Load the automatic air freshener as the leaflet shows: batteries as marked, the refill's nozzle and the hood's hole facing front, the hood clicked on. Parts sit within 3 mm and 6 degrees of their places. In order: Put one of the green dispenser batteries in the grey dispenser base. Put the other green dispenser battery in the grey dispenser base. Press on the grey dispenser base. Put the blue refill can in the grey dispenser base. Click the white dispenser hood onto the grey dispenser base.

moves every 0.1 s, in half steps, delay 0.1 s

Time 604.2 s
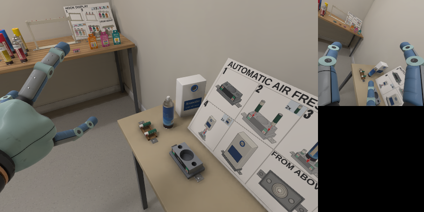C537 R455543318501507600600491499142t500418647i571541647m429541647e403470276

hold
B501501500
B504504500
B507509500
B511513500
B515517500
B518521500
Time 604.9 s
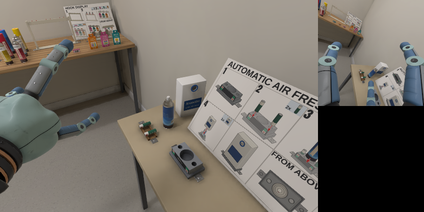C537 R455543322501507600600491499142t500418647i571541647m429541647e403470281

B521525500
B524528500
B526530500
B528533500
B529534500
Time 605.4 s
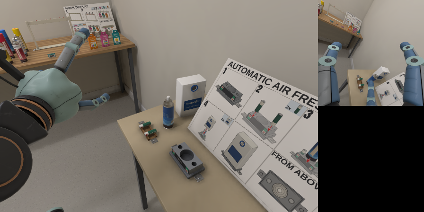C537 R456543341501507600600491499142t500418647i571541647m429541647e404470299

B530536500
B531536500
B532537499
B532537499
B531536500
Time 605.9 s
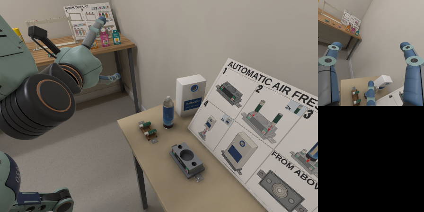C537 R458543366502507600600491499142t500418647i571541647m429541647e406470325

B530535500
B529534500
B527532500
B525529500
B522525500
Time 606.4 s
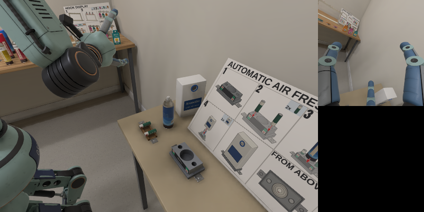C537 R461543394502507600600491499142t500418647i571541647m429541647e409470355

B519522500
B516519500
B513516500
B509511500
B506507500
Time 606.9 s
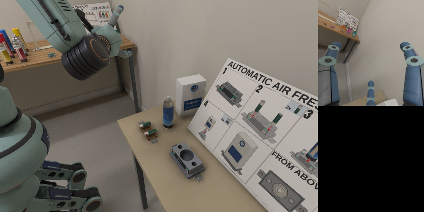C537 R462543409502507600600491499142t500418647i571541647m429541647e410470367

hold
hold
hold
hold
hold
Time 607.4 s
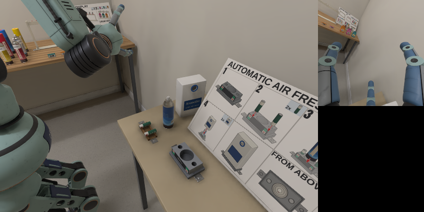C537 R462543409502507600600491499142t500418647i571541647m429541647e410470368

Rt500504499i497499499m503499499
Rt500509502i489494503m511494503
Rt500533508i478487506m522487506
Rt500533506i478487505m522487505
Rt500534503i478487503m522487503
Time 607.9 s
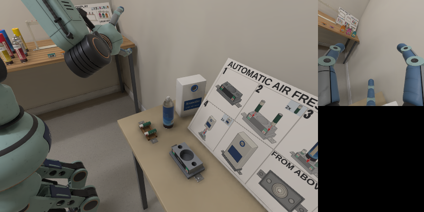C537 R462543410502507600600491499115t500437652i557533650m443533650e410470368

Rt500538495i478487500m522487500
Rt500538489i478487498m522487498
Rt500537484i479488497m521488497
Rt500534478i484491496m516491496
Rt500529474i490494496m510494496
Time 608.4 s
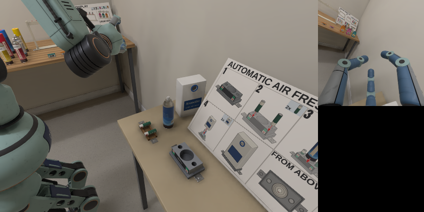C537 R462543410502507600600491499028t500494641i526515650m474515650e410470368

Rt500523477
Rt500518479
Rt500512483
R502502499499502503500t500507487
R504506498497506508500t500503492
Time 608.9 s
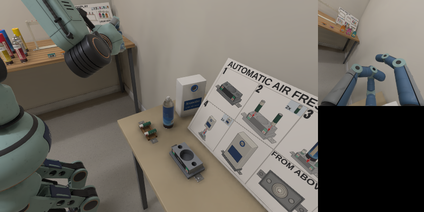C537 R462543410502507600600491499030t500527607i518510647m482510647e410470368

R506518490495518521500t500500495
R513532480492530533500t500499496
R516542474491538545500
R521552470489546555500
R523556466490550556500
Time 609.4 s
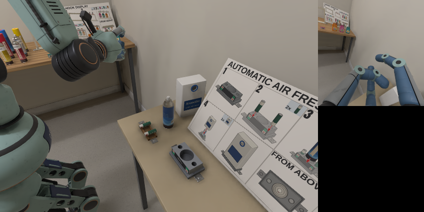C537 R465550406520515597596515478031t500528600i518510647m482510647e407469368

R523558464493550557500
R525562465497550557500
R525564465499552556500t500500501
R527568464500554558500
R527568464502554557500t500501502
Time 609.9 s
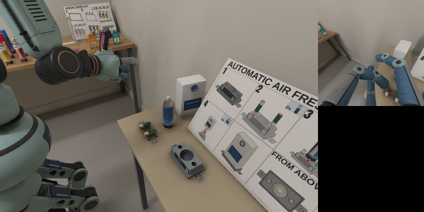C537 R472567396547538579555557439031t500527599i518510647m482510647e404468368

R529570463502554555500t500501502
R530572465503556552500t500501502
R530576465505558551500
R530578465504560549500
R531578463502560546500
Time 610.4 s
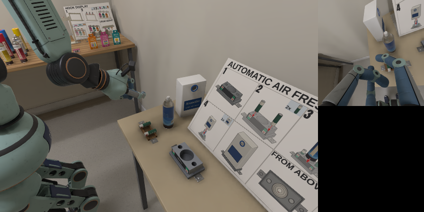C537 R481590384556565551477571434031t500529602i518510647m482510647e412471369

R531580464503562543500
R526574472503556534500
R521566479502544526500
R513546487499526516500
R508530494499512507500
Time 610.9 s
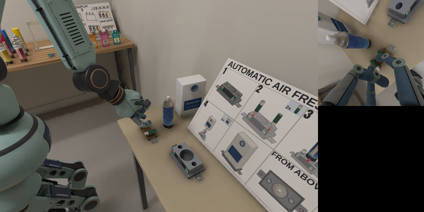C537 R488611375550582527428557460031t500529602i518510647m482510647e424480370

R501516497
hold
hold
R503500501
hold
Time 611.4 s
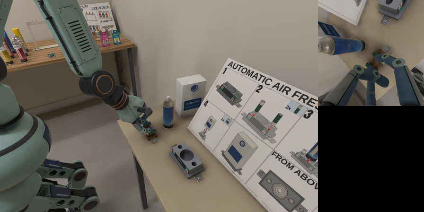C537 R488614374550583526426556462032t500529602i518510647m482510647e426481370

R500500500
hold
hold
hold
R500504500
R501510497
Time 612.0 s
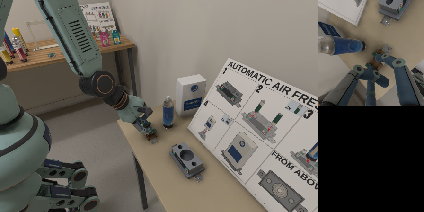C537 R488614374550583526426556462032t500529602i518510647m482510647e426481370

R502522495500498500500
R503532492500496500500
R501532493
R500528496500498500500
R499518498
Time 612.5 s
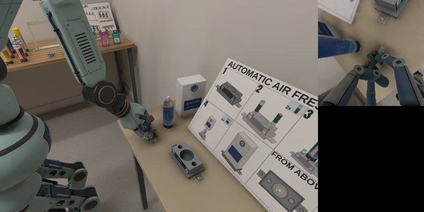C537 R489622373549583527427556460031t500529602i518510647m482510647e432487368

R500510500
hold
hold
hold
Ri496498501m504498501
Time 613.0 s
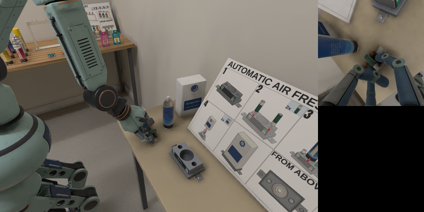C537 R489623373549583527427556460031t500529602i518510647m482510647e433488368

hold
Ri496498501m504498501
Ri494497499m506497499
Ri493497498m506496498
Ri493496498m507496498
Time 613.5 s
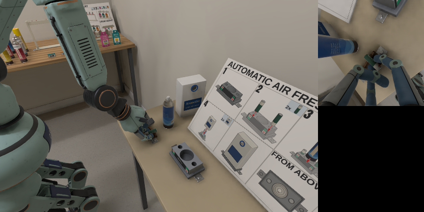C537 R488623373549583527427556460025t500529602i514508648m486508648e433488368

Ri493497497m507497497
Ri493498498
Rm507499498
hold
hold
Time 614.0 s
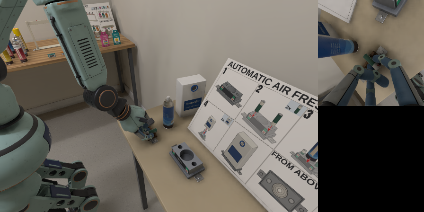C537 R489623373549583527427556460022t500529602i513506648m487505647e433488368

R500498500
R500492500
R499480498
R501470497496496497500
R504466496492484493500
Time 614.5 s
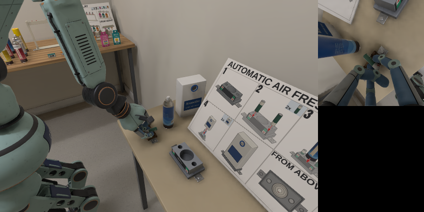C537 R489619372550583527428556459022t500529602i513506648m487505648e430485368

R507468492485472487500
R513476485477460480500
R517482480470448475500
R520486481466444472500
R520486481463444471500
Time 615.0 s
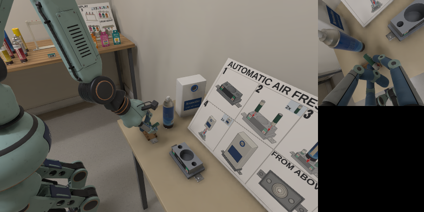C537 R492613369553580529458554427022t500529602i513506648m487505648e427482367

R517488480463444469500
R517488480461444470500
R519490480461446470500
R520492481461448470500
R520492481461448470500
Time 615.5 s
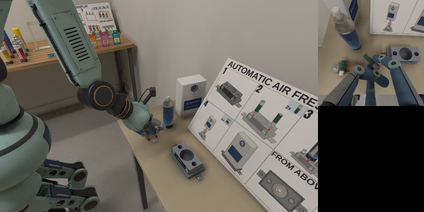C537 R497609364559574530517525405022t500529602i513506648m487505648e428483363

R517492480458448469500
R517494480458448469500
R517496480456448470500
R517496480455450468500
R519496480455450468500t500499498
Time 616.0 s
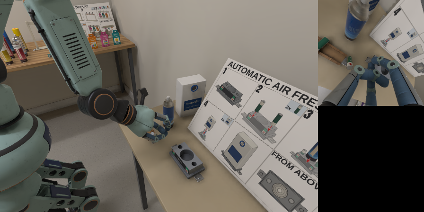C537 R503607358565569533565472429015t500529602i507505646m493505646e430485358

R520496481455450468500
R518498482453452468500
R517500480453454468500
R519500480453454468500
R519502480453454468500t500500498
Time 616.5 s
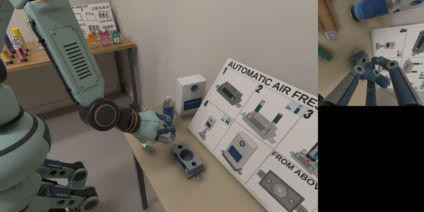C537 R508607352570563535570431484014t500528601i507505646m493505646e432489354

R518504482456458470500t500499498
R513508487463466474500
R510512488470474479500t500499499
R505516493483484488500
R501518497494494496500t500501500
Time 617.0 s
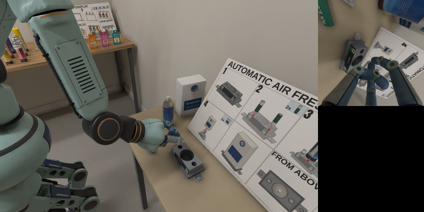C537 R511609349572559537553419526014t500527598i507505646m493505646e436494350

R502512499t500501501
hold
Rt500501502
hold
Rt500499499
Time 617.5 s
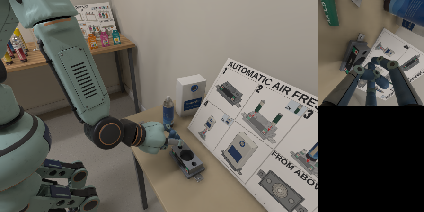C537 R512611349572559537553419527014t500528600i507505646m493505646e437495349

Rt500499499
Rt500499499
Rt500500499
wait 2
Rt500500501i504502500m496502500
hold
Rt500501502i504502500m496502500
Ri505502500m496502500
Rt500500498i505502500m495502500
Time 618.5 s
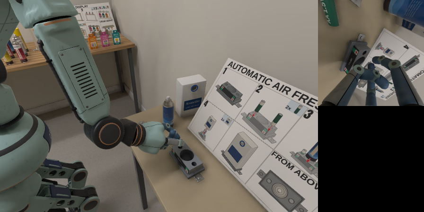C537 R512611349572559537553419527020t500528600i511507646m489507646e437495349

Rt500499499i505503501m495503501
Rt500499499i505503501m494503501
Rt500499500
hold
hold
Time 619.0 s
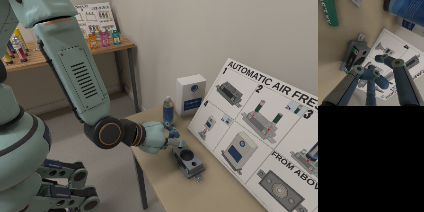C537 R512611349572559537553419527029t500527598i517510647m482510647e437495349

Rt500501501
hold
Rt500501502
Rt500501502
R500494500t500501503
R498484501503500501500
R498474501505502502500t500500501
R496472500515504508500
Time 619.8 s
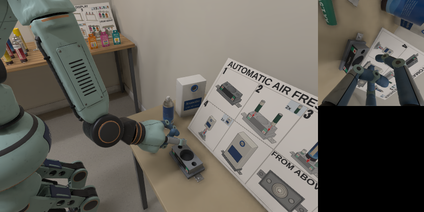C537 R511609349572559537553419525031t500529603i518510647m482510647e436494350

R491478500526504516500
R487486500534504523500
R485492501540506532500
R484498499541506538500
R484500499538506541500
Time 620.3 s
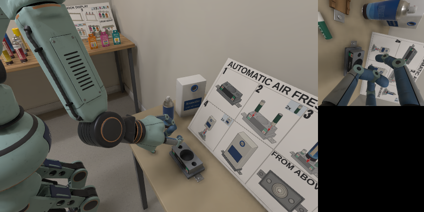C537 R508604349561560551570429499031t500528602i518510647m482511647e433491347

R485502501533506544500
R485502501528504548500
R486502503523504551500
R486504503518504554500
R486504503510506556500
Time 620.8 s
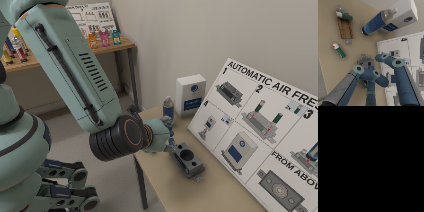C537 R502605350532567567595475480031t500528602i518510647m482510647e436496343

R486506503502506557500
R487506504493508559500
R487508504487508560500
R485510505482510558500
R485512505475512557500
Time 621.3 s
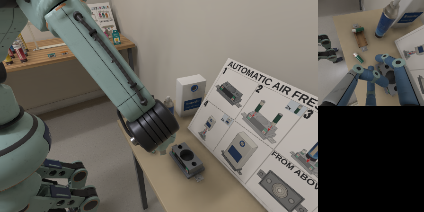C537 R497607351499579561594522473031t500528602i518510647m482510647e439500345

R486512507465516555500
R487514506460516551500
R489516505462514541500
R491520504469512531500
R494522505480508519500
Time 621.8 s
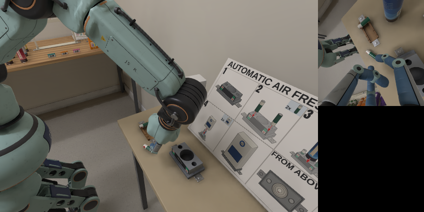C537 R493611351467587536571548449031t500528602i518510647m482510647e445506353

R497518504490502507500
R498512501
R500506500
R500502500500500500500
hold
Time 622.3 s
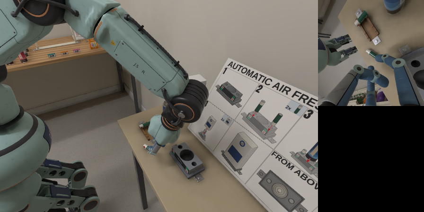C537 R492615351463588531567548444031t500528602i518510647m482510647e448509355

hold
R500502500
R498508501
R494516505500498500500
R491524509500494500500
R487528511500494500500
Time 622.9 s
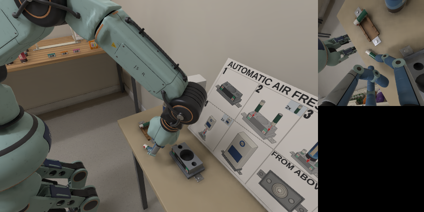C537 R491618352462588530568548445031t500528602i518510647m482510647e448510356

R489530510500496500500
R493526508500496500500
R496522504
R498514501
R500506500
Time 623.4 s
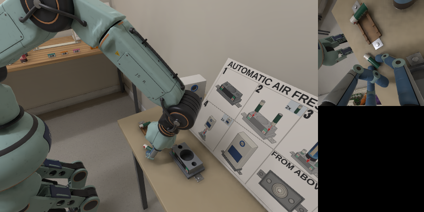C537 R489624354461588529570548447031t500528602i518510647m482510647e450513357

R500502500
Ri501501500m501501500
Ri501502500m501502500
hold
Ri497500500m505500500
Ri495499500m506500500
hold
R500502500i495498500m505499500
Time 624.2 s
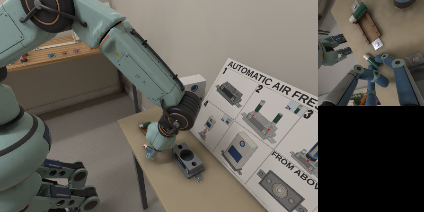C537 R489625354461588529570548447026t500528602i515510646m486510646e450513357

Ri496498501m502498501
Ri497498500m501497500
Rm498498500
Ri499500499m497499499
Ri501502499m496502499
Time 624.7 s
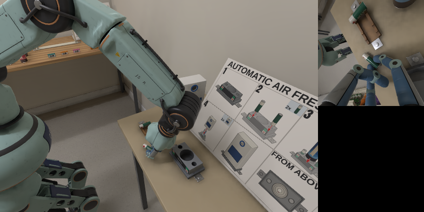C537 R489625354461588529570548447024t500528602i513507647m485507647e450513357

Ri503504499m497504499
Rm499503500
Ri503502500m501502500
Ri502501501m504501501
Ri501499501m506500500
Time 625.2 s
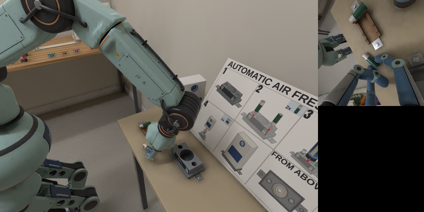C537 R489625354461588529570548447028t500528602i516510646m484509646e450513357

Ri499497501
R500502500i497496500m504500500
R500504500i496497500m501500501
Rm498500501
Ri496501500m495501501
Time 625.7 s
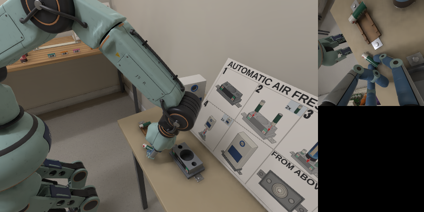C537 R489625354461588529570548447023t500528602i515506647m488507646e450513357

R498504501i496503499m493502501
Ri497506499
Ri499508499m495504501
Ri501508499m496506501
Ri503507500m498507501
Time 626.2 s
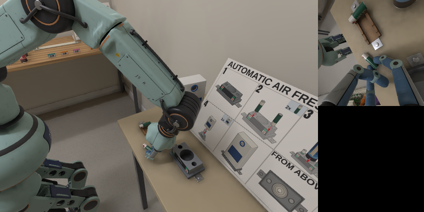C537 R489625354461588529570548447025t500528602i512510645m483508646e450513357

Ri506505502m500508502
Rt500500499i497496501m506502501
Ri497494500
Rt500500501
Rt500500501i497498499m503503500
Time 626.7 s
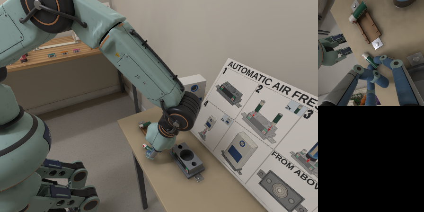C537 R489625354461588529570548447024t500528601i513508646m486507647e450513357

Ri497500500m501504501
hold
Rm501503501
Rt500500499i497500500
Rt500500498i498500500m501503501
Rm500503501
Rt500499500i498501500
Rt500500501m500502500
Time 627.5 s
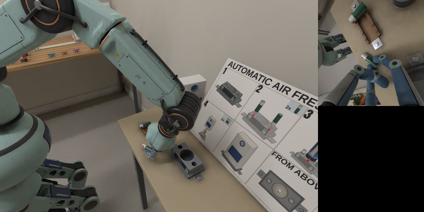C537 R489625354461588529570548447023t500528601i512507647m486507647e450513357

Ri499502500
Rm500502501
R498500501i500503501
R498494501t500500499m500501501
R500482500502498499500i499502501
R504468496506496495500i498501500m501499500
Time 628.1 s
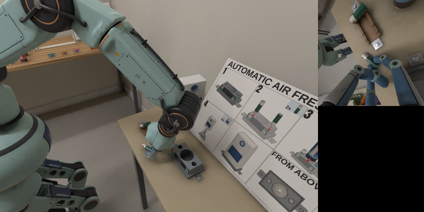C537 R489624354461588529570548447025t500528601i513510648m485508648e449512357

R511460490517492485500i497494498m506502499
R517464485528486475500t500500501i498493499
R525470479535480463500i499494499
R528476475537476453500m502500500
R529478472536474447500t500500501
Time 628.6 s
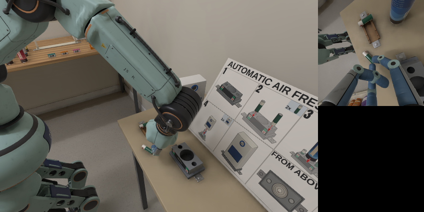C537 R494614351478586545586539468020t500528602i511504647m490510647e444506349

R531480472532474442500
R531482472525476438500t500499498
R531484473518478437500t500499499
R531486473511478437500t500499499
R531488473506480435500t500499498
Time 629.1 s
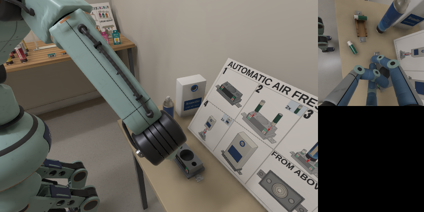C537 R503609344511576564599489495019t500528601i511504647m491510647e440504340

R530490474500482433500t500500498
R531492476494484434500
R531494476488484435500
R531496476482486437500t500500501
R531496476477488440500t500501502
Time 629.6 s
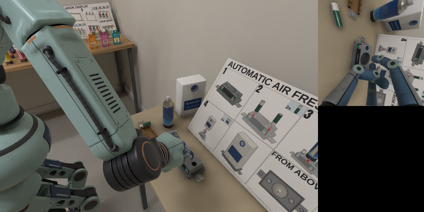C537 R513606337544562565574434514019t500528599i511503647m491510647e438505334

R530500479475490445500
R524506481478494455500t500500498
R516512488482496469500t500499499
R510516493488498481500
R504516498494500492500t500499499
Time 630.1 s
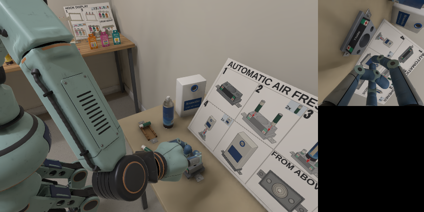C537 R520607332562552558542415532019t500528599i511503647m491510647e439507333

R500510500
R500504500t500500499
R500502500
Rt500501501
Rt500501502
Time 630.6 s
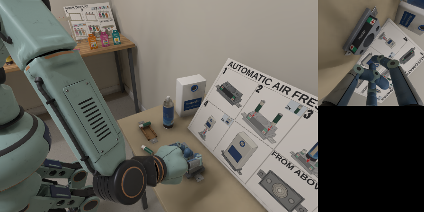C537 R520609332564552557538414534019t500527598i511503647m491510647e440508332

hold
Rt500499499
Rt500499499
Rt500499499
Rt500500499
Ri503504500m495501500
Rm494500500
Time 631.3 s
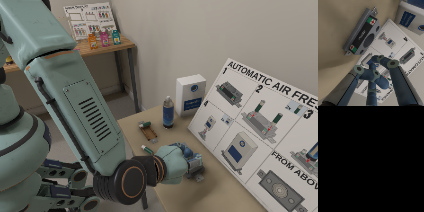C537 R520609332564552557539414534019t500527598i511504647m490510647e440508332

Rt500500501i503504500
Ri504503500m495500500
Rt500500502i504503499m496501499
Rt500501502i504503500
Rt500501503i503502500
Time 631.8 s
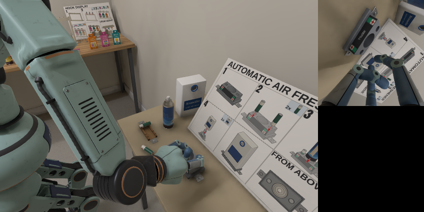C537 R520609332564552557539414534028t500528600i516509646m483510646e440508332

Rm499500500
hold
hold
R500498500
R500494500
R496488502503500505500
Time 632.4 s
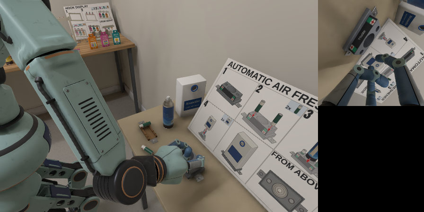C537 R520609332564552557539414534031t500528602i518510646m482510646e440508332

R491482504509502513500
R485482510515506526500
R478484515519510539500
R476490519520512550500
R474496520519514556500
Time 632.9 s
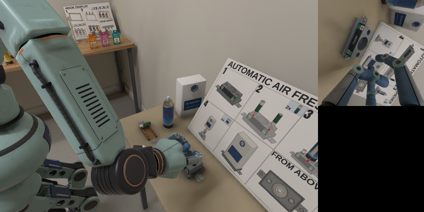C537 R516605334554559560560423521031t500528602i518510646m482510646e437503335

R469498520515516557500
R469498520513518558500
R472500520509520558500
R470502521502522559500
R471504523497524557500
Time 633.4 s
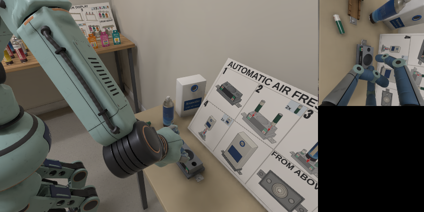C537 R507605340528574561593464500031t500528602i518510646m482510646e437499340

R471504523493526557500
R471506523487528555500
R470508521482530554500
R470508521478530551500
R471510523475532548500
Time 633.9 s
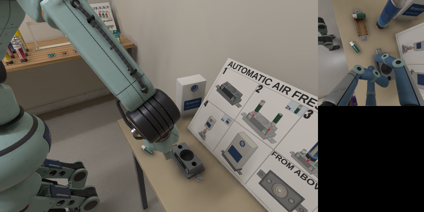C537 R499607345503587549597509478031t500528602i518510646m482510646e438497347

R472514525471532545500
R471514523468530540500
R476518519471528532500
R483520515475520521500
R491520509484512512500
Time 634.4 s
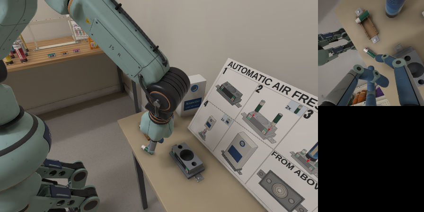C537 R491611350479594528577534445031t500528602i518510646m482510646e440497357

R496518504494506505500
R498512501499502503500
R500506500
R500502500
hold
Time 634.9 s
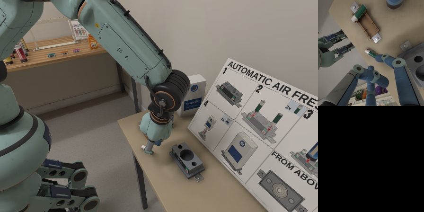C537 R489615351474594522571534439031t500529602i518510646m482510646e442499359

hold
hold
R498504501
R497508504500498500500
R494518505500496500500
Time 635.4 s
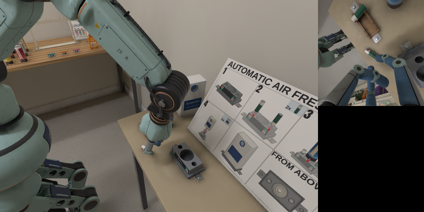C537 R489616351474594522571534439031t500529602i518510646m482510646e442500359

R491528509500496500500
R489534510500494500500
R488534508500494500500
R494530505
R497522504500498500500
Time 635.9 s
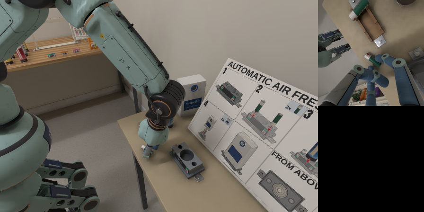C537 R486624354473594521574535442031t500528602i518510646m482510646e445503360

R498512501
R498508501i501501501
Ri501503502m499503502
Ri502504502m499504502
Ri502506502m500505502
R498508501i502507502m499506502
Ri503508502m499507502
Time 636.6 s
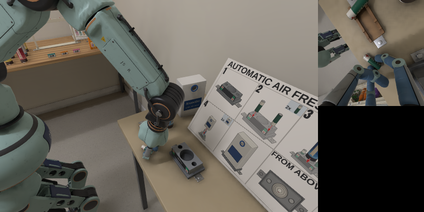C537 R486625354473594521575534443030t500528602i518510646m483509646e445503360

R498506501
hold
R498504501
R498502501
hold
Ri500497500m497498500
R500504500i500495500m496496500
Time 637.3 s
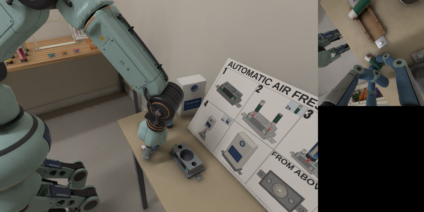C537 R486624354473594521575534443031t500528602i518513647m483512647e445503360

Ri501493500m495495500
Rm495496500
R498500501m497499500
Ri500503500m500504501
Ri499504500m503504500
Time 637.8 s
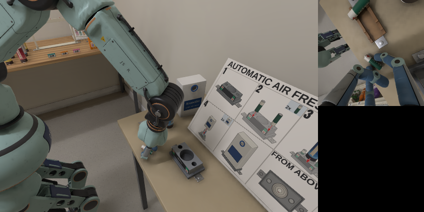C537 R486625354473594521574534443032t500528602i519506647m478507646e445503360

Ri499504500m504504500
Rm506505500
Ri500502500m506505500
Ri495499500m501504500
Rm504497500
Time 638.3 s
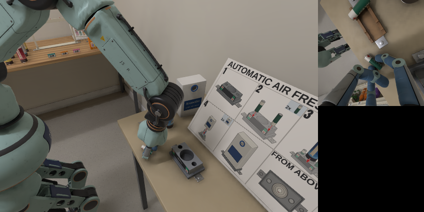C537 R486625354473594521574535443030t500529602i518510646m484511646e445503360

Rm503495500
Ri496497500
Ri496497500m502497500
Rm502498500
Ri495498500m503498500
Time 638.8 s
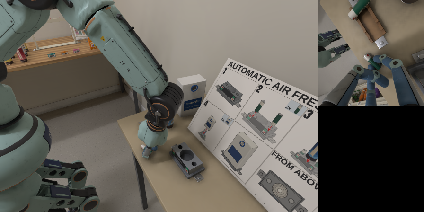C537 R486625354473594521574534443024t500528602i514507647m486508647e445503360

Ri494499499m503498500
hold
hold
R500498500
R500496500
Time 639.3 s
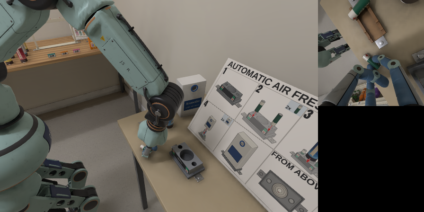C537 R486625354473594521574534443022t500528602i512505648m486506648e445503360

R500496500t500500499
R500494500
Rt500500501
Rt500500501
hold
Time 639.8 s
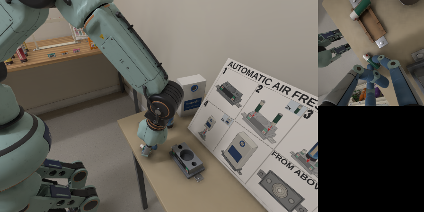C537 R486624354473594521574535443023t500529602i511505648m485507648e444502360

hold
R501498502
R501494502
R505486502
R509478500503498496500
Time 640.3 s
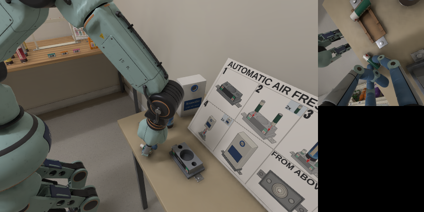C537 R486623354473594521574535443023t500529602i511505648m485507648e444502360

R514472497510492493500
R518472491518488487500
R525476483529482477500
R529478477536474469500
R530480474535472463500
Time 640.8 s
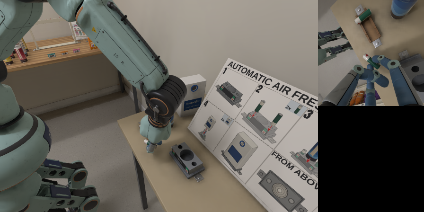C537 R492615352483592534585532458022t500528603i511505648m485507648e441500354

R530482474532472457500
R530484474530472452500
R530488474524474450500
R531488473520476446500
R530488474516478443500
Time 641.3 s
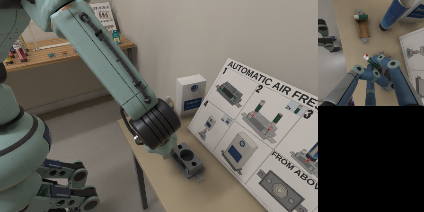C537 R500611346506583556599503486023t500529602i511505648m485507648e440501345

R528492475512478443500
R528492475507480441500
R531492476503482438500
R529496477499486438500
R529496477492488439500
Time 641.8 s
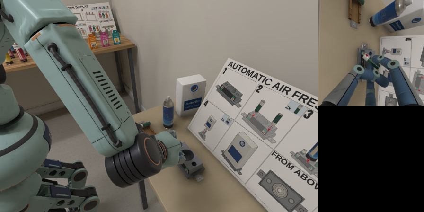C537 R509608340535565567587450503022t500528603i511505648m485506648e439504336

R529498477487490437500
R530498479483492439500
R528502480479496444500
R522508482480498454500
R516512488484498468500
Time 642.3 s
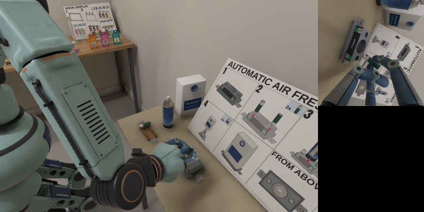C537 R518607333563545563542412521022t500528603i511505648m485506648e440510330

R510516493490500480500
R504516498
R500512500499500498500
R500506500
hold
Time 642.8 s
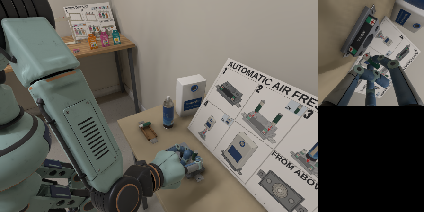C537 R520611332568541561531409527022t500529602i511505648m485506648e441514329

hold
hold
hold
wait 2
R500502500499500498500
R501504502500500496500
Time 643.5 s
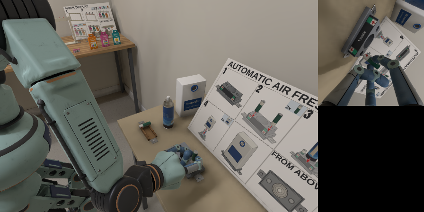C537 R520611332568541561530409527022t500529602i511505648m485506648e441514329

R503508501499500494500
R503512501497500490500
R503516501
R501520502
R501520502501500497500
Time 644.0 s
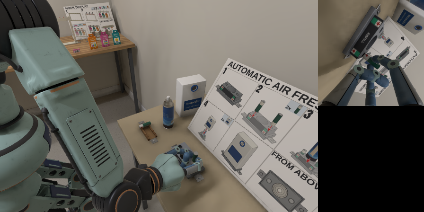C537 R521614332570538561525407528022t500528603i511505648m485506648e443518328

R500520500
R500518500
R500516500
R500512500
R500506500
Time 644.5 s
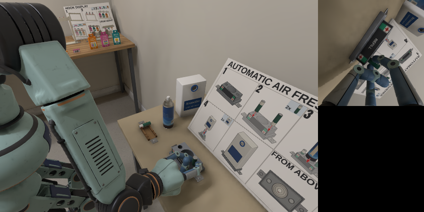C537 R521619332571537561524407528022t500529602i511505648m485506648e444522327

hold
R500502500
Rt500500499
Rt500500498
Rt500500499i504502500m498501500
Rm496502500
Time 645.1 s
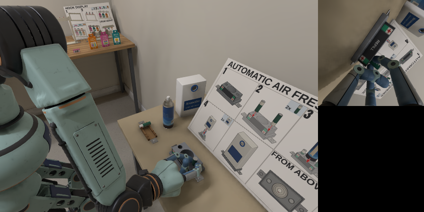C537 R521619332571536561524407528023t500528601i511507648m484507648e444522327

Rt500500502m495503500
Rt500500501i505503500m497502500
Rm500501500
Ri503502499m501501499
hold
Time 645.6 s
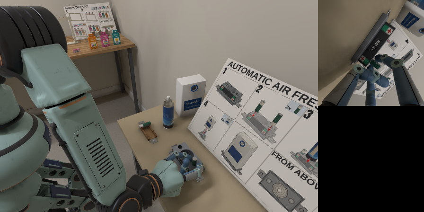C537 R521619332571537561524407528030t500528602i517510648m481509648e444522327

hold
Rm500501499
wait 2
R500496500
R500492500
R498478501501502502500
R497466504503504505500
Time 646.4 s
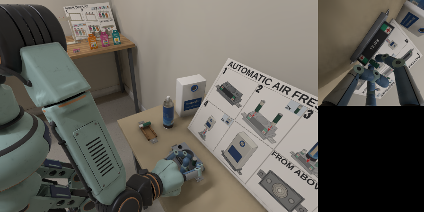C537 R521619332571537561524407528031t500529602i518510647m482510647e444521327

R492460511512510516500
R485460519522518527500
R478468529532526538500
R475476535540534545500
R472482538544538548500
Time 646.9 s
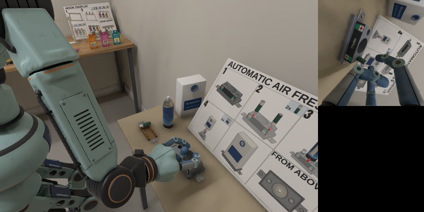C537 R518609336571541557545411508031t500529602i518510647m482510647e440509333

R470484539544540549500
R470486539544540549500
R470488539543542546500
R468490540543544546500
R468492540543544546500
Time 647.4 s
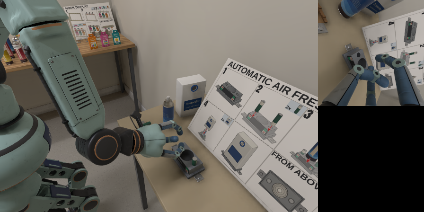C537 R509605348571553547571452448031t500529602i518511647m482510647e434493346

R468494540544546545500
R468494540544548543500
R469496542542548544500
R469500542541550542500
R468502543542550540500
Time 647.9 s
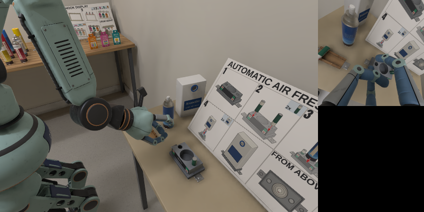C537 R500603359566564540546508411031t500529602i518511647m482510647e428484357

R468504543542552540500
R468506543540554540500
R469508542537554540500
R468510543537556540500
R468512543536556536500
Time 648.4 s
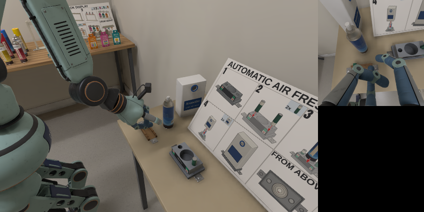C537 R492605369560573534493547412031t500529602i518511647m482510647e423479365

R468516543535556534500
R468520540533556535500
R473522536527550531500
R478522529520538523500
R488522517512524514500
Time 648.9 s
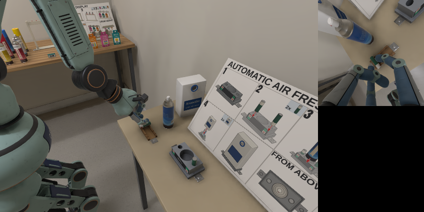C537 R483611381551582528434557451031t500529602i518511647m482510647e421478374

R495520507505510506500
R499514503502502504500
R500506500
R500500500500500500500
hold
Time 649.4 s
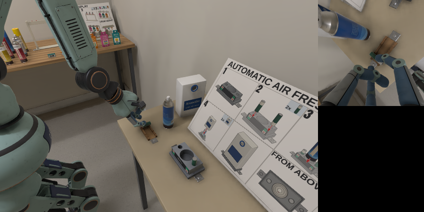C537 R482614383548583528428556459031t500529602i518511647m482510647e424479375

R500500500
hold
hold
R500504500
R503510501500502500500
R505520502
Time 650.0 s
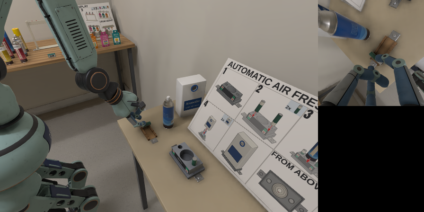C537 R482615383549583527427556459031t500529602i518511647m482510647e424480375

R506530504500504500500
R505530502
R504528500500502500500
R502518499
R500508500
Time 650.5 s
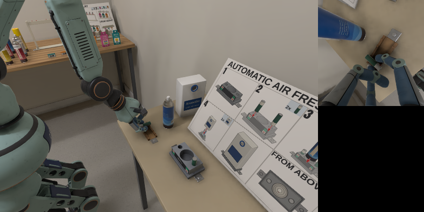C537 R483622383549583526426556461031t500529602i518511647m482510647e430485375

hold
hold
Ri496497500m504498500
hold
hold
Ri495497499m504497500
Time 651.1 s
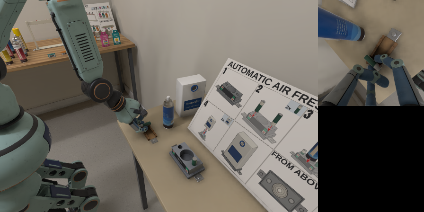C537 R483623383549583526427556461026t500529602i515508647m485509647e431486375

Ri494497499m505497500
hold
Ri494498499m505498500
Ri493498499m507499499
Ri493499498
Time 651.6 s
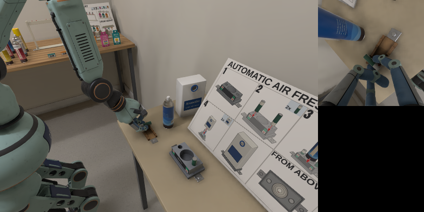C537 R483623383549583526427556461023t500529602i512506648m486507649e431486375

hold
hold
hold
R500498500
R500494500
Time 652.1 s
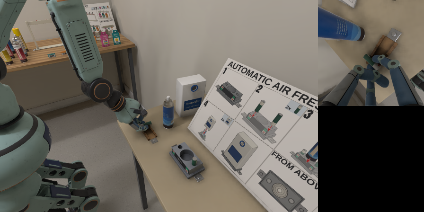C537 R483623383549583526427556461023t500529602i512506648m486507649e431486375

R502482499499500498500
R504470498496496497500
R505466493492484493500
R509468487485472487500
R517474480475458481500
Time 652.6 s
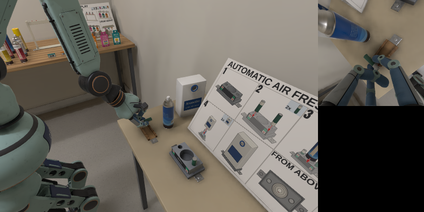C537 R484615382551582527435557449022t500528602i512506648m486507649e425481374

R522480476469448473500
R524486472465444470500
R524488472463444471500
R522488471462444472500
R522490473462444472500
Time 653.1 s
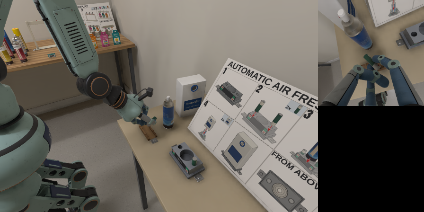C537 R490611375557577528481546413023t500529602i512506648m486507649e425481370

R524490472461446470500
R524490472460446468500
R522492473459446471500
R522494471459448471500
R522494473458446469500
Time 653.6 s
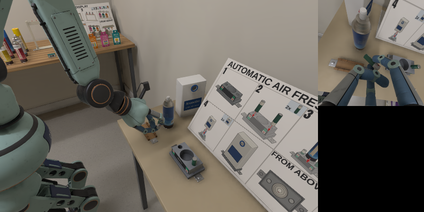C537 R497608368562572531538507408023t500529602i512506648m486507649e427482365

R522494473457448468500
R522496473457450468500
R522496473455450468500
R522498473454450469500
R524498472455450468500
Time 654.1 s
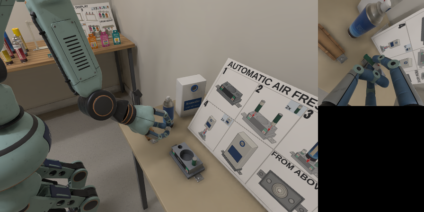C537 R504607359567566535573453450023t500529602i512506648m486507649e431486358

R522500473455452467500
R522500473455452467500
R522500473455454467500
R521504474455458468500
R516508479463464474500
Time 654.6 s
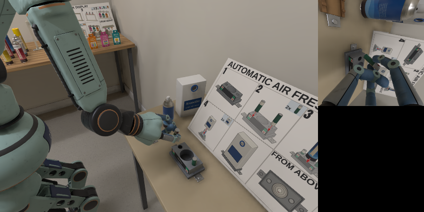C537 R509607353570561538564424504023t500529602i512506648m486507649e433490353

R513512485472474480500
R507516492485484487500
R503516496493494495500
R502512499
hold
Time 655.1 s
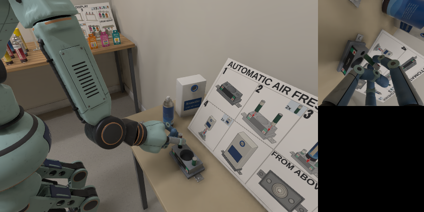C537 R512611350571559539551419529023t500529602i512506648m486507649e437495349

R500502500
hold
hold
hold
hold
hold
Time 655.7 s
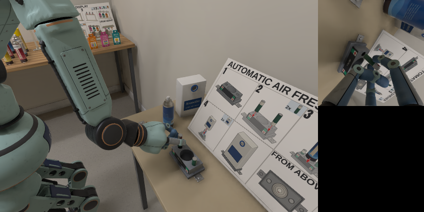C537 R512611350571559539551419529023t500529602i512506648m486507649e437495349

R503504501
R503510501502500499500
R503514501
R502518499
R502522499
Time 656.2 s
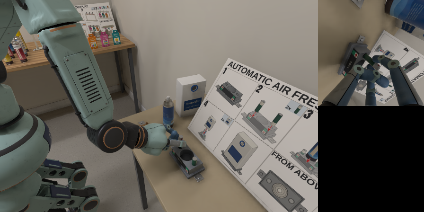C537 R512613350571558540551419528023t500529602i512506648m486507649e438497349

R502522499
R500520500
R498514501
R500508500
hold
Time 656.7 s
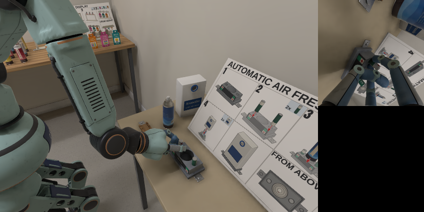C537 R513618350571558540551419528023t500529602i512506648m486507649e441501347

hold
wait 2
Ri504502499m497502500
Rm495503500
hold
Ri505503501
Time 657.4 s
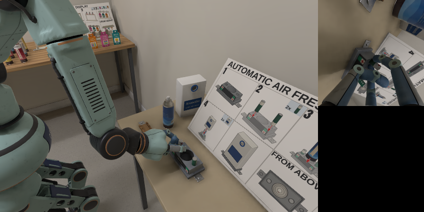C537 R513619350571558540551419528026t500529602i514507647m484509649e441502347

Ri503503500m500500499
Rm500500499
hold
Rm499500499
Rm500500499
Rm500500499
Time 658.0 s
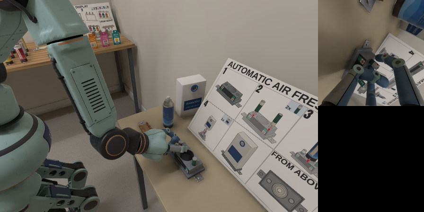C537 R513619350571558540551419528031t500529602i518510647m482510648e441502347

hold
hold
R500498500t500471535i504503500m496503500
R500492500t500440543i514509499m486509499
R498478501502500499500t500431537i524514499m476514499
R500462504504500503500t500446517i522513500m478513500
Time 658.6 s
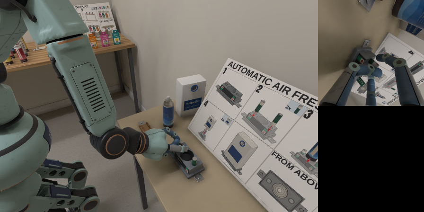C537 R513618350571558540551419528022t500508630i522513647m479512647e441501347

R500458513508500512500t500457507
R499456521513502518500t500460502m493504500
R496456529520504526500t500468499
R495456536520506532500t500476497
R494456538515508535500t500504501
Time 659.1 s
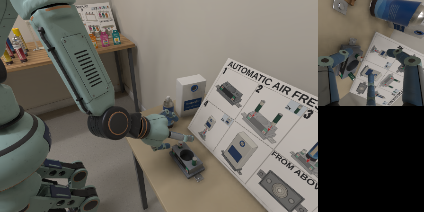C537 R512605355562564545564425517094t500436645i543525647m457525647e433489353

R494458538511510537500t500515502
R495460540507512537500t500517503
R495462540503514534500
R494466541500516531500
R494468541497518530500
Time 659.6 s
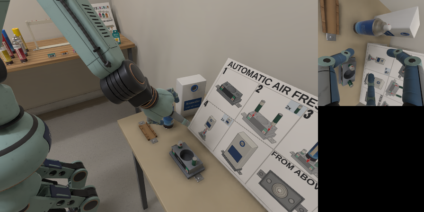C537 R510595365546577545585447505086t500448647i543525647m457525647e427482361

R494468541494522528500
R494468541491524522500
R494470541489526519500
R494474541490528516500
R494476541491530513500
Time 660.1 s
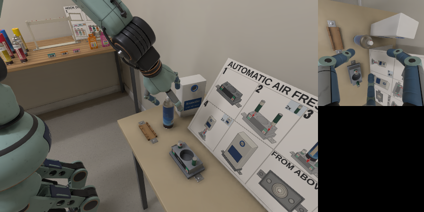C537 R508586377534589529594469486085t500449647i543525647m457525647e418475373

R493478539491528509500
R494486532491526504500
R495496527494520501500
R497506517498512501500
R499512507498506501500
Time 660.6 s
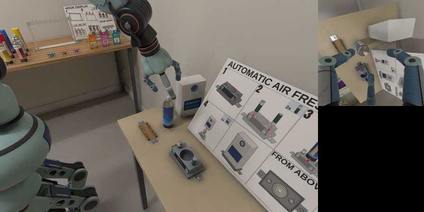C537 R506582385534593515591472468085t500449647i543525647m457525647e414473378

R500512500
hold
R500502500
hold
hold
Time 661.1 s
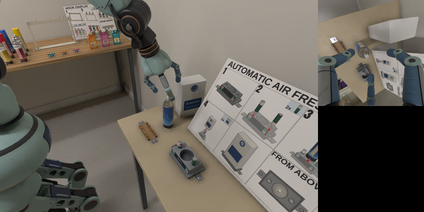C537 R506584386534593513590472466085t500449647i543525647m457525647e414473378

hold
R500506500t500504500i496497500m504497500
R500514500495496498500
R499532503487488495500
R499550503480482496500t500505500i496498500m504498500
R501560502482484495500t500505500i496498500m505498500
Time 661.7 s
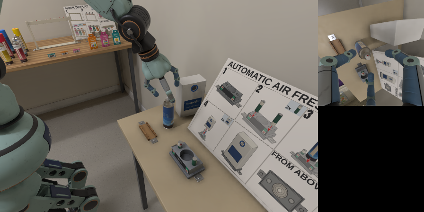C537 R506591386535593508591467476076t500453647i540523647m460523647e417475380

R501562502487488495500t500505500i495498500m505498500
R500558500492492497500t500506500i495497500m505497500
R500550500t500506500i495497500m505497500
R498536501t500506500i495497500m505497500
R500520500t500506500i495497500m505497500
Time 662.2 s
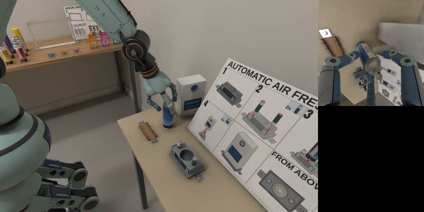C537 R506605386537593504592464484060t500462647i533519647m467519647e425481382

R500508500t500506500i495497500m505497500
R500502500t500506500i495497500m505497500
Rt500506500i495497500m505497500
Rt500502500i495497500m505497500
Ri495497500m505497500
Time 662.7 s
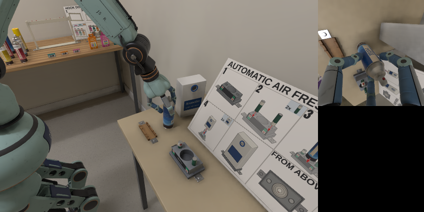C537 R506607386537593504592464484045t500470647i527516647m474515647e426482382

Rt500502499i498499499m501499499
Rt500509497i491495497m508496497
Rt500516495i484491493m516491493
Rt500519493i479488490m522488490
R500496500
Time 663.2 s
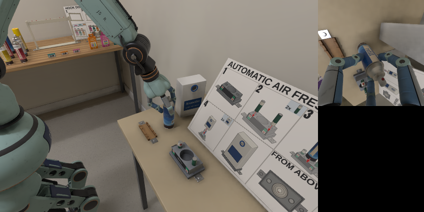C537 R506607386537593504592464484040t500472647i524514647m476514647e426482382

R500490500m521488490
R501476497498498501500t500514495i483490492m518490492
R501460493496494502500t500512496i486492494m514491494
R504452480494480505500
R508452467491466509500t500514495i484491493m517490492
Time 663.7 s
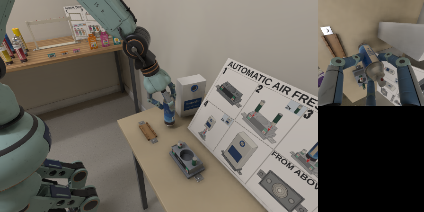C537 R507599384535594504594466492040t500472647i524514646m476514647e422479380

R515460453487452511500t500516494i482490492m519490491
R518468442487442511500t500517493i480489491m521489490
R518472437490436512500i480489490
R517474436492432511500
R518476437497430508500
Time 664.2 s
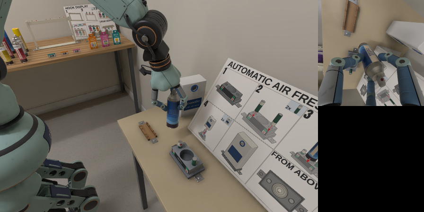C537 R511590368521597511586477546040t500472646i524514646m476514646e425480372

R518480437501430506500
R518484437504428503500
R517486436506428499500
R517490436512426496500
R516492438514426493500
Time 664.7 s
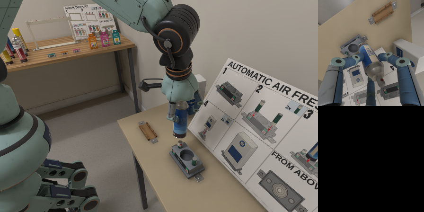C537 R515585351506596526537474589039t500472647i524514646m476514646e434490359

R515500446513434489500
R513506454512446488500
R508518471509464491500
R504530485504482496500
R502532495502494499500
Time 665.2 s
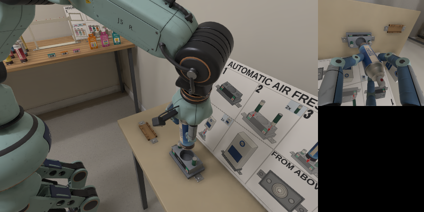C537 R517588341500593536495464593039t500472647i524514646m476514646e441499350

R502526499
R501516502499500498500
R498508501
hold
hold
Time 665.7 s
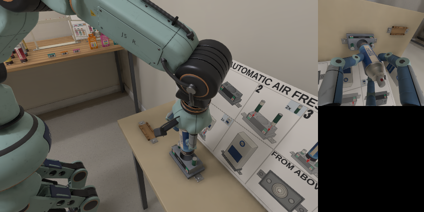C537 R517593341500593536493464593039t500472647i524514646m476514646e442502349

hold
R501512497500498500500
R499526494500494500500
R500524496
R499514498
R497508499
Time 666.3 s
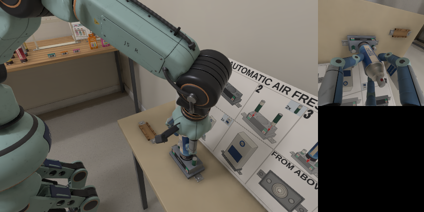C537 R517597340499593536491464593039t500472647i524514646m476514646e444505349

R495506498
R500510500497500504500
R506514504495500507500
R512518505494500510500
R510520506495500512500
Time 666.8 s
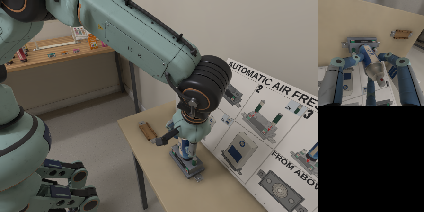C537 R518601340496594534492466594039t500472647i524514646m476514646e446509349

R507518505495500509500
R505514502496500506500
R503508501
hold
R500504500
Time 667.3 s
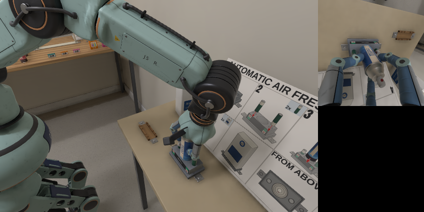C537 R519604341490595531494468595039t500473646i524514646m476514646e449514350

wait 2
Rt500508497i490494496m511493495
R500502500t500499500i499500500m501500500
R500500500t500498500i502501500m498501500
R500498500t500496500i503502500m497502500
R500496500t500490500i509505500m491505500
R500490500t500477500i521512500m480512500
R498472501t500471500i525514500m475514500
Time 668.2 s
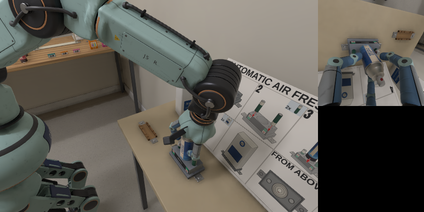C537 R519603341490595531494468595061t500461647i533519647m467519647e448513350

R498452501t500478500
R501434502
R505424506498502501500i504502500
R517426521496510500500m499501500
R529432541490518498500
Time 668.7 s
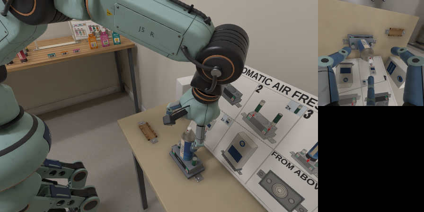C537 R520587342491595530496469595105t500440647i552530646m448530647e446508351

R542440562486530498500
R551444580484540499500
R547454591486548498500
R542464595487552497500
R531472599490556498500
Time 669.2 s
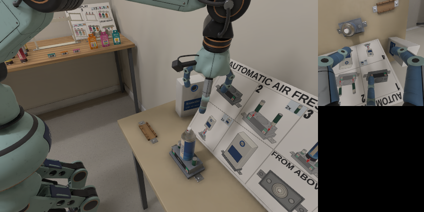C537 R534571365502599517535484592105t500439647i553530647m448531647e446504365

R519484598491558500500
R506496598493560504500
R496506596494560505500
R483520596495560507500
R470530593493560508500
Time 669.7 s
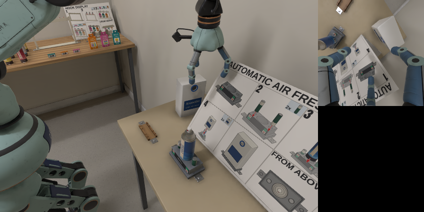C537 R535570388505600507576491564105t500439647i553530647m448531647e445504378

R465536582493554508500
R466540566494542510500
R477536543496526506500
R488526521499514503500
R494514505
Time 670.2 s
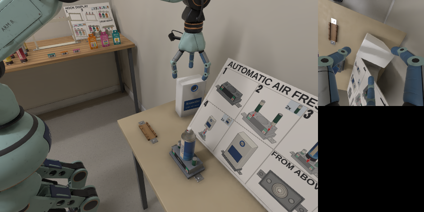C537 R528580406500600500595500531105t500439647i553530647m448531647e443503389

R498506501
R500502500
hold
R500500500
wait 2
R500504500t500506500i496498500m504497500
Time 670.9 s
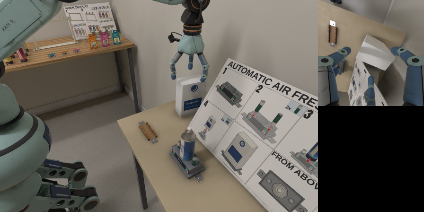C537 R527581407500600500596500530105t500439647i553530647m448531647e443503389

R498512501498498501500
R497526504498496501500i496498500
R497542504498494501500i496498500m504498500
R497550504i496498500m504498500
R499550503500498500500t500501500i496497500m504498500
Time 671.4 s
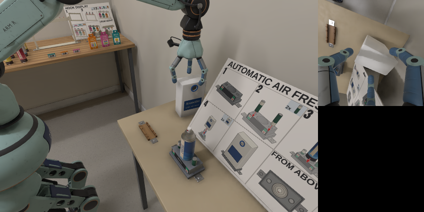C537 R526589407499600499595501533094t500445647i548528647m452527647e444506390

R500550500t500502500i496497500m504498500
R500544500t500503500i496497500m504498500
R500530500t500503500i496498500m504498500
R500516500t500504500i496498500m504497500
R500506500t500505500i496498500m504497500
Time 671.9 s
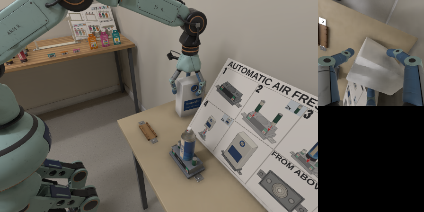C537 R526599407499600499594501533085t500448647i543524647m457525647e445509391

Rt500505500i496498500m504497500
Rt500505500i496498500m504498500
Rt500505500i496498500m505498500
Rt500505500i496498500m505498500
Rt500505500i496497500m505497500
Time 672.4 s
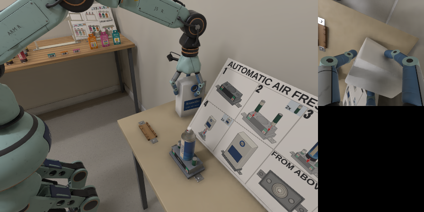C537 R526600407499600499594501533072t500455647i538522647m462522647e446509391

Rt500501500i499500500m500500499
Rt500510498i487493497m513492497
Rt500521494i474485490m526485490
Rt500529490i465480483m536480483
Ri466481484m535481484
R500496500
R499488498
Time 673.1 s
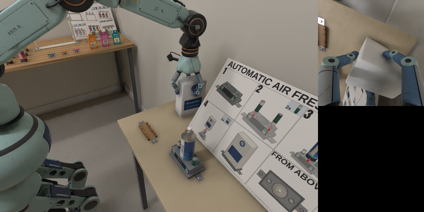C537 R526600407499600499594501533063t500460646i534519646m466520646e446509391

R496470496
R491450491501504502500
R477436476500514504500
R462430459499524507500
R447430442497536508500
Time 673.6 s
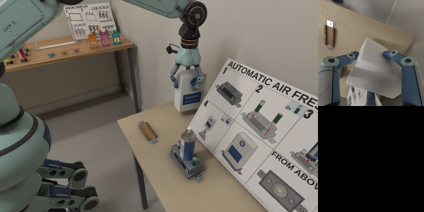C537 R523588403497600499596503526063t500460646i534520646m466520646e440499388

R441434426495544509500
R443434417496552506500
R449434411496558506500
R462436405496562504500
R478442402496566500500
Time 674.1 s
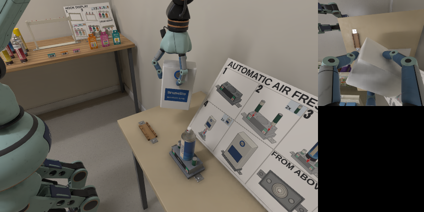C537 R509571385492600500599508485063t500460646i534520646m466520646e430485380

R495448395496570497500
R512454394496572496500
R533464399496568496500
R544478409496560493500
R541500430496546493500
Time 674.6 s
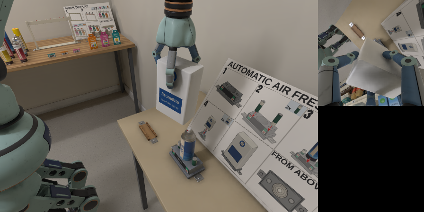C537 R511557354496600501565503424063t500460646i534520646m466520646e429484367

R532518455497530495500
R518532478498514496500t500525492i466482485m535482484
R508540494498504496500
R502540499
R500532500
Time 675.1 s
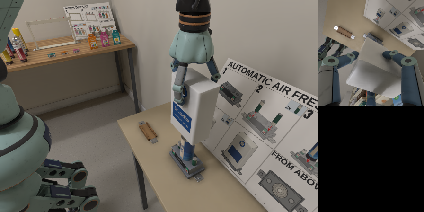C537 R517563345500600500549500413063t500460646i534520646m466520646e433487364

R501520502
R499510503
hold
hold
hold
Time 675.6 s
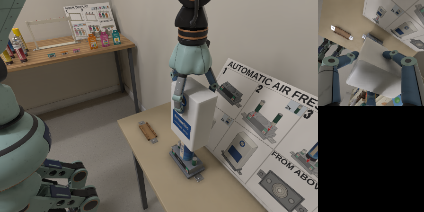C537 R517569346500600500549500413063t500460646i534520646m466520646e433488364

Ri465483485
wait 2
R502502499
R502506499
R502516499
R500528500498502501500
R500546500
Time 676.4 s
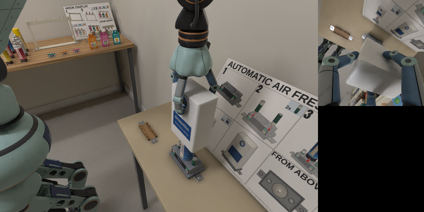C537 R517570345500600500549500413063t500461646i534520646m466520646e434488364

R500560500
R502566499
R502564499
R500554500
R498540501
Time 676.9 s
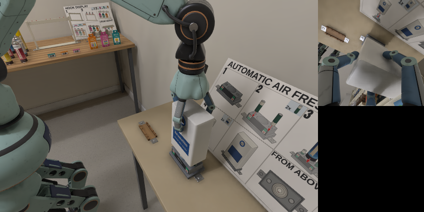C537 R517588345499600499548499412063t500461646i534520646m466520646e438494364

R500532500
R500528500
R500526500
R500526500i465483484m535483484
R500524500
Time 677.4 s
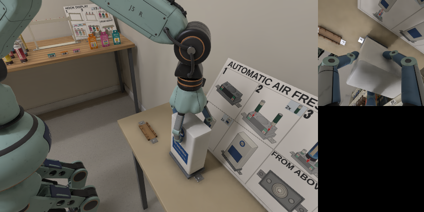C537 R517597345499600499548500413063t500461646i534520646m466520646e440496363

R499524498
R501528497
R501528497i467481485m533481485
R501528497
hold
hold
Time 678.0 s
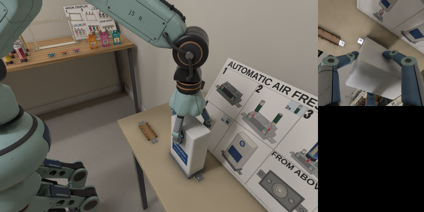C537 R517598346500600499548499413063t500460645i534519645m466519645e441497363

R501518497
R501510497
R501502497
R501496497
R501494497
hold
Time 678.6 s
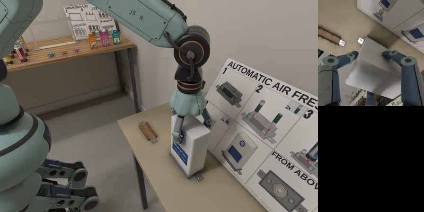C537 R517597346499600499548500413064t500459646i534519646m466519646e440497363

hold
R499498498500500500500t500514497i482491495m518490495
Rt500499500i499500500m500500501
R499500498t500498500i502501500m498501500
R500502500t500496500i503502500m497502500
R500500500t500490500i509506500m491506500
R500492500t500476500i520513500m479513500
R500474500t500482500i518511500m483511500
R500456500t500490500i511507500m489507500
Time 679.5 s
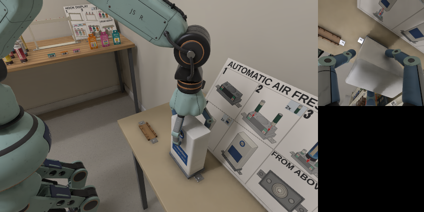C537 R517596345499600499548500413086t500447646i544524646m456524647e440496363

R497438499
R494430501499500498500
R481432503499500494500
R466436503500500487500
R449440505498500479500
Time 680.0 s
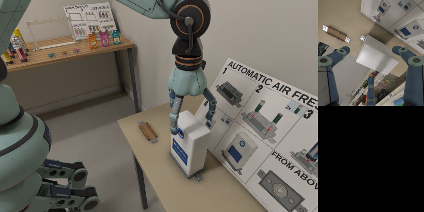C537 R515579346504600499548497413110t500437646i555531646m445531647e430484365

R438448506497500475500
R439456508497500477500
R450466507497500481500
R470478503497500490500
R487490500498500496500
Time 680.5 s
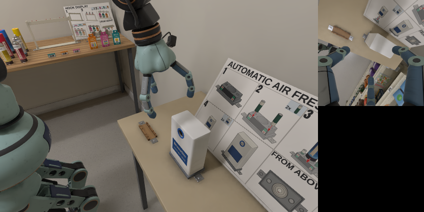C537 R502567347523597497547486413110t500437646i555531646m445531647e409470370

hold
hold
hold
hold
hold
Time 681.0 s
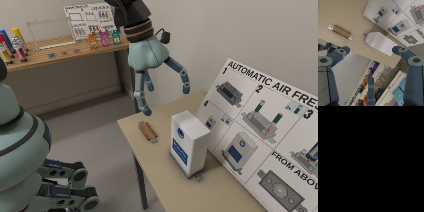C537 R500565347525597496547484413110t500437646i555531646m445531647e407469371

hold
hold
hold
hold
hold
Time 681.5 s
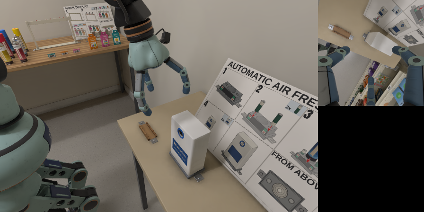C537 R500565347525597496547484413110t500437646i555531646m445531647e407469370

done
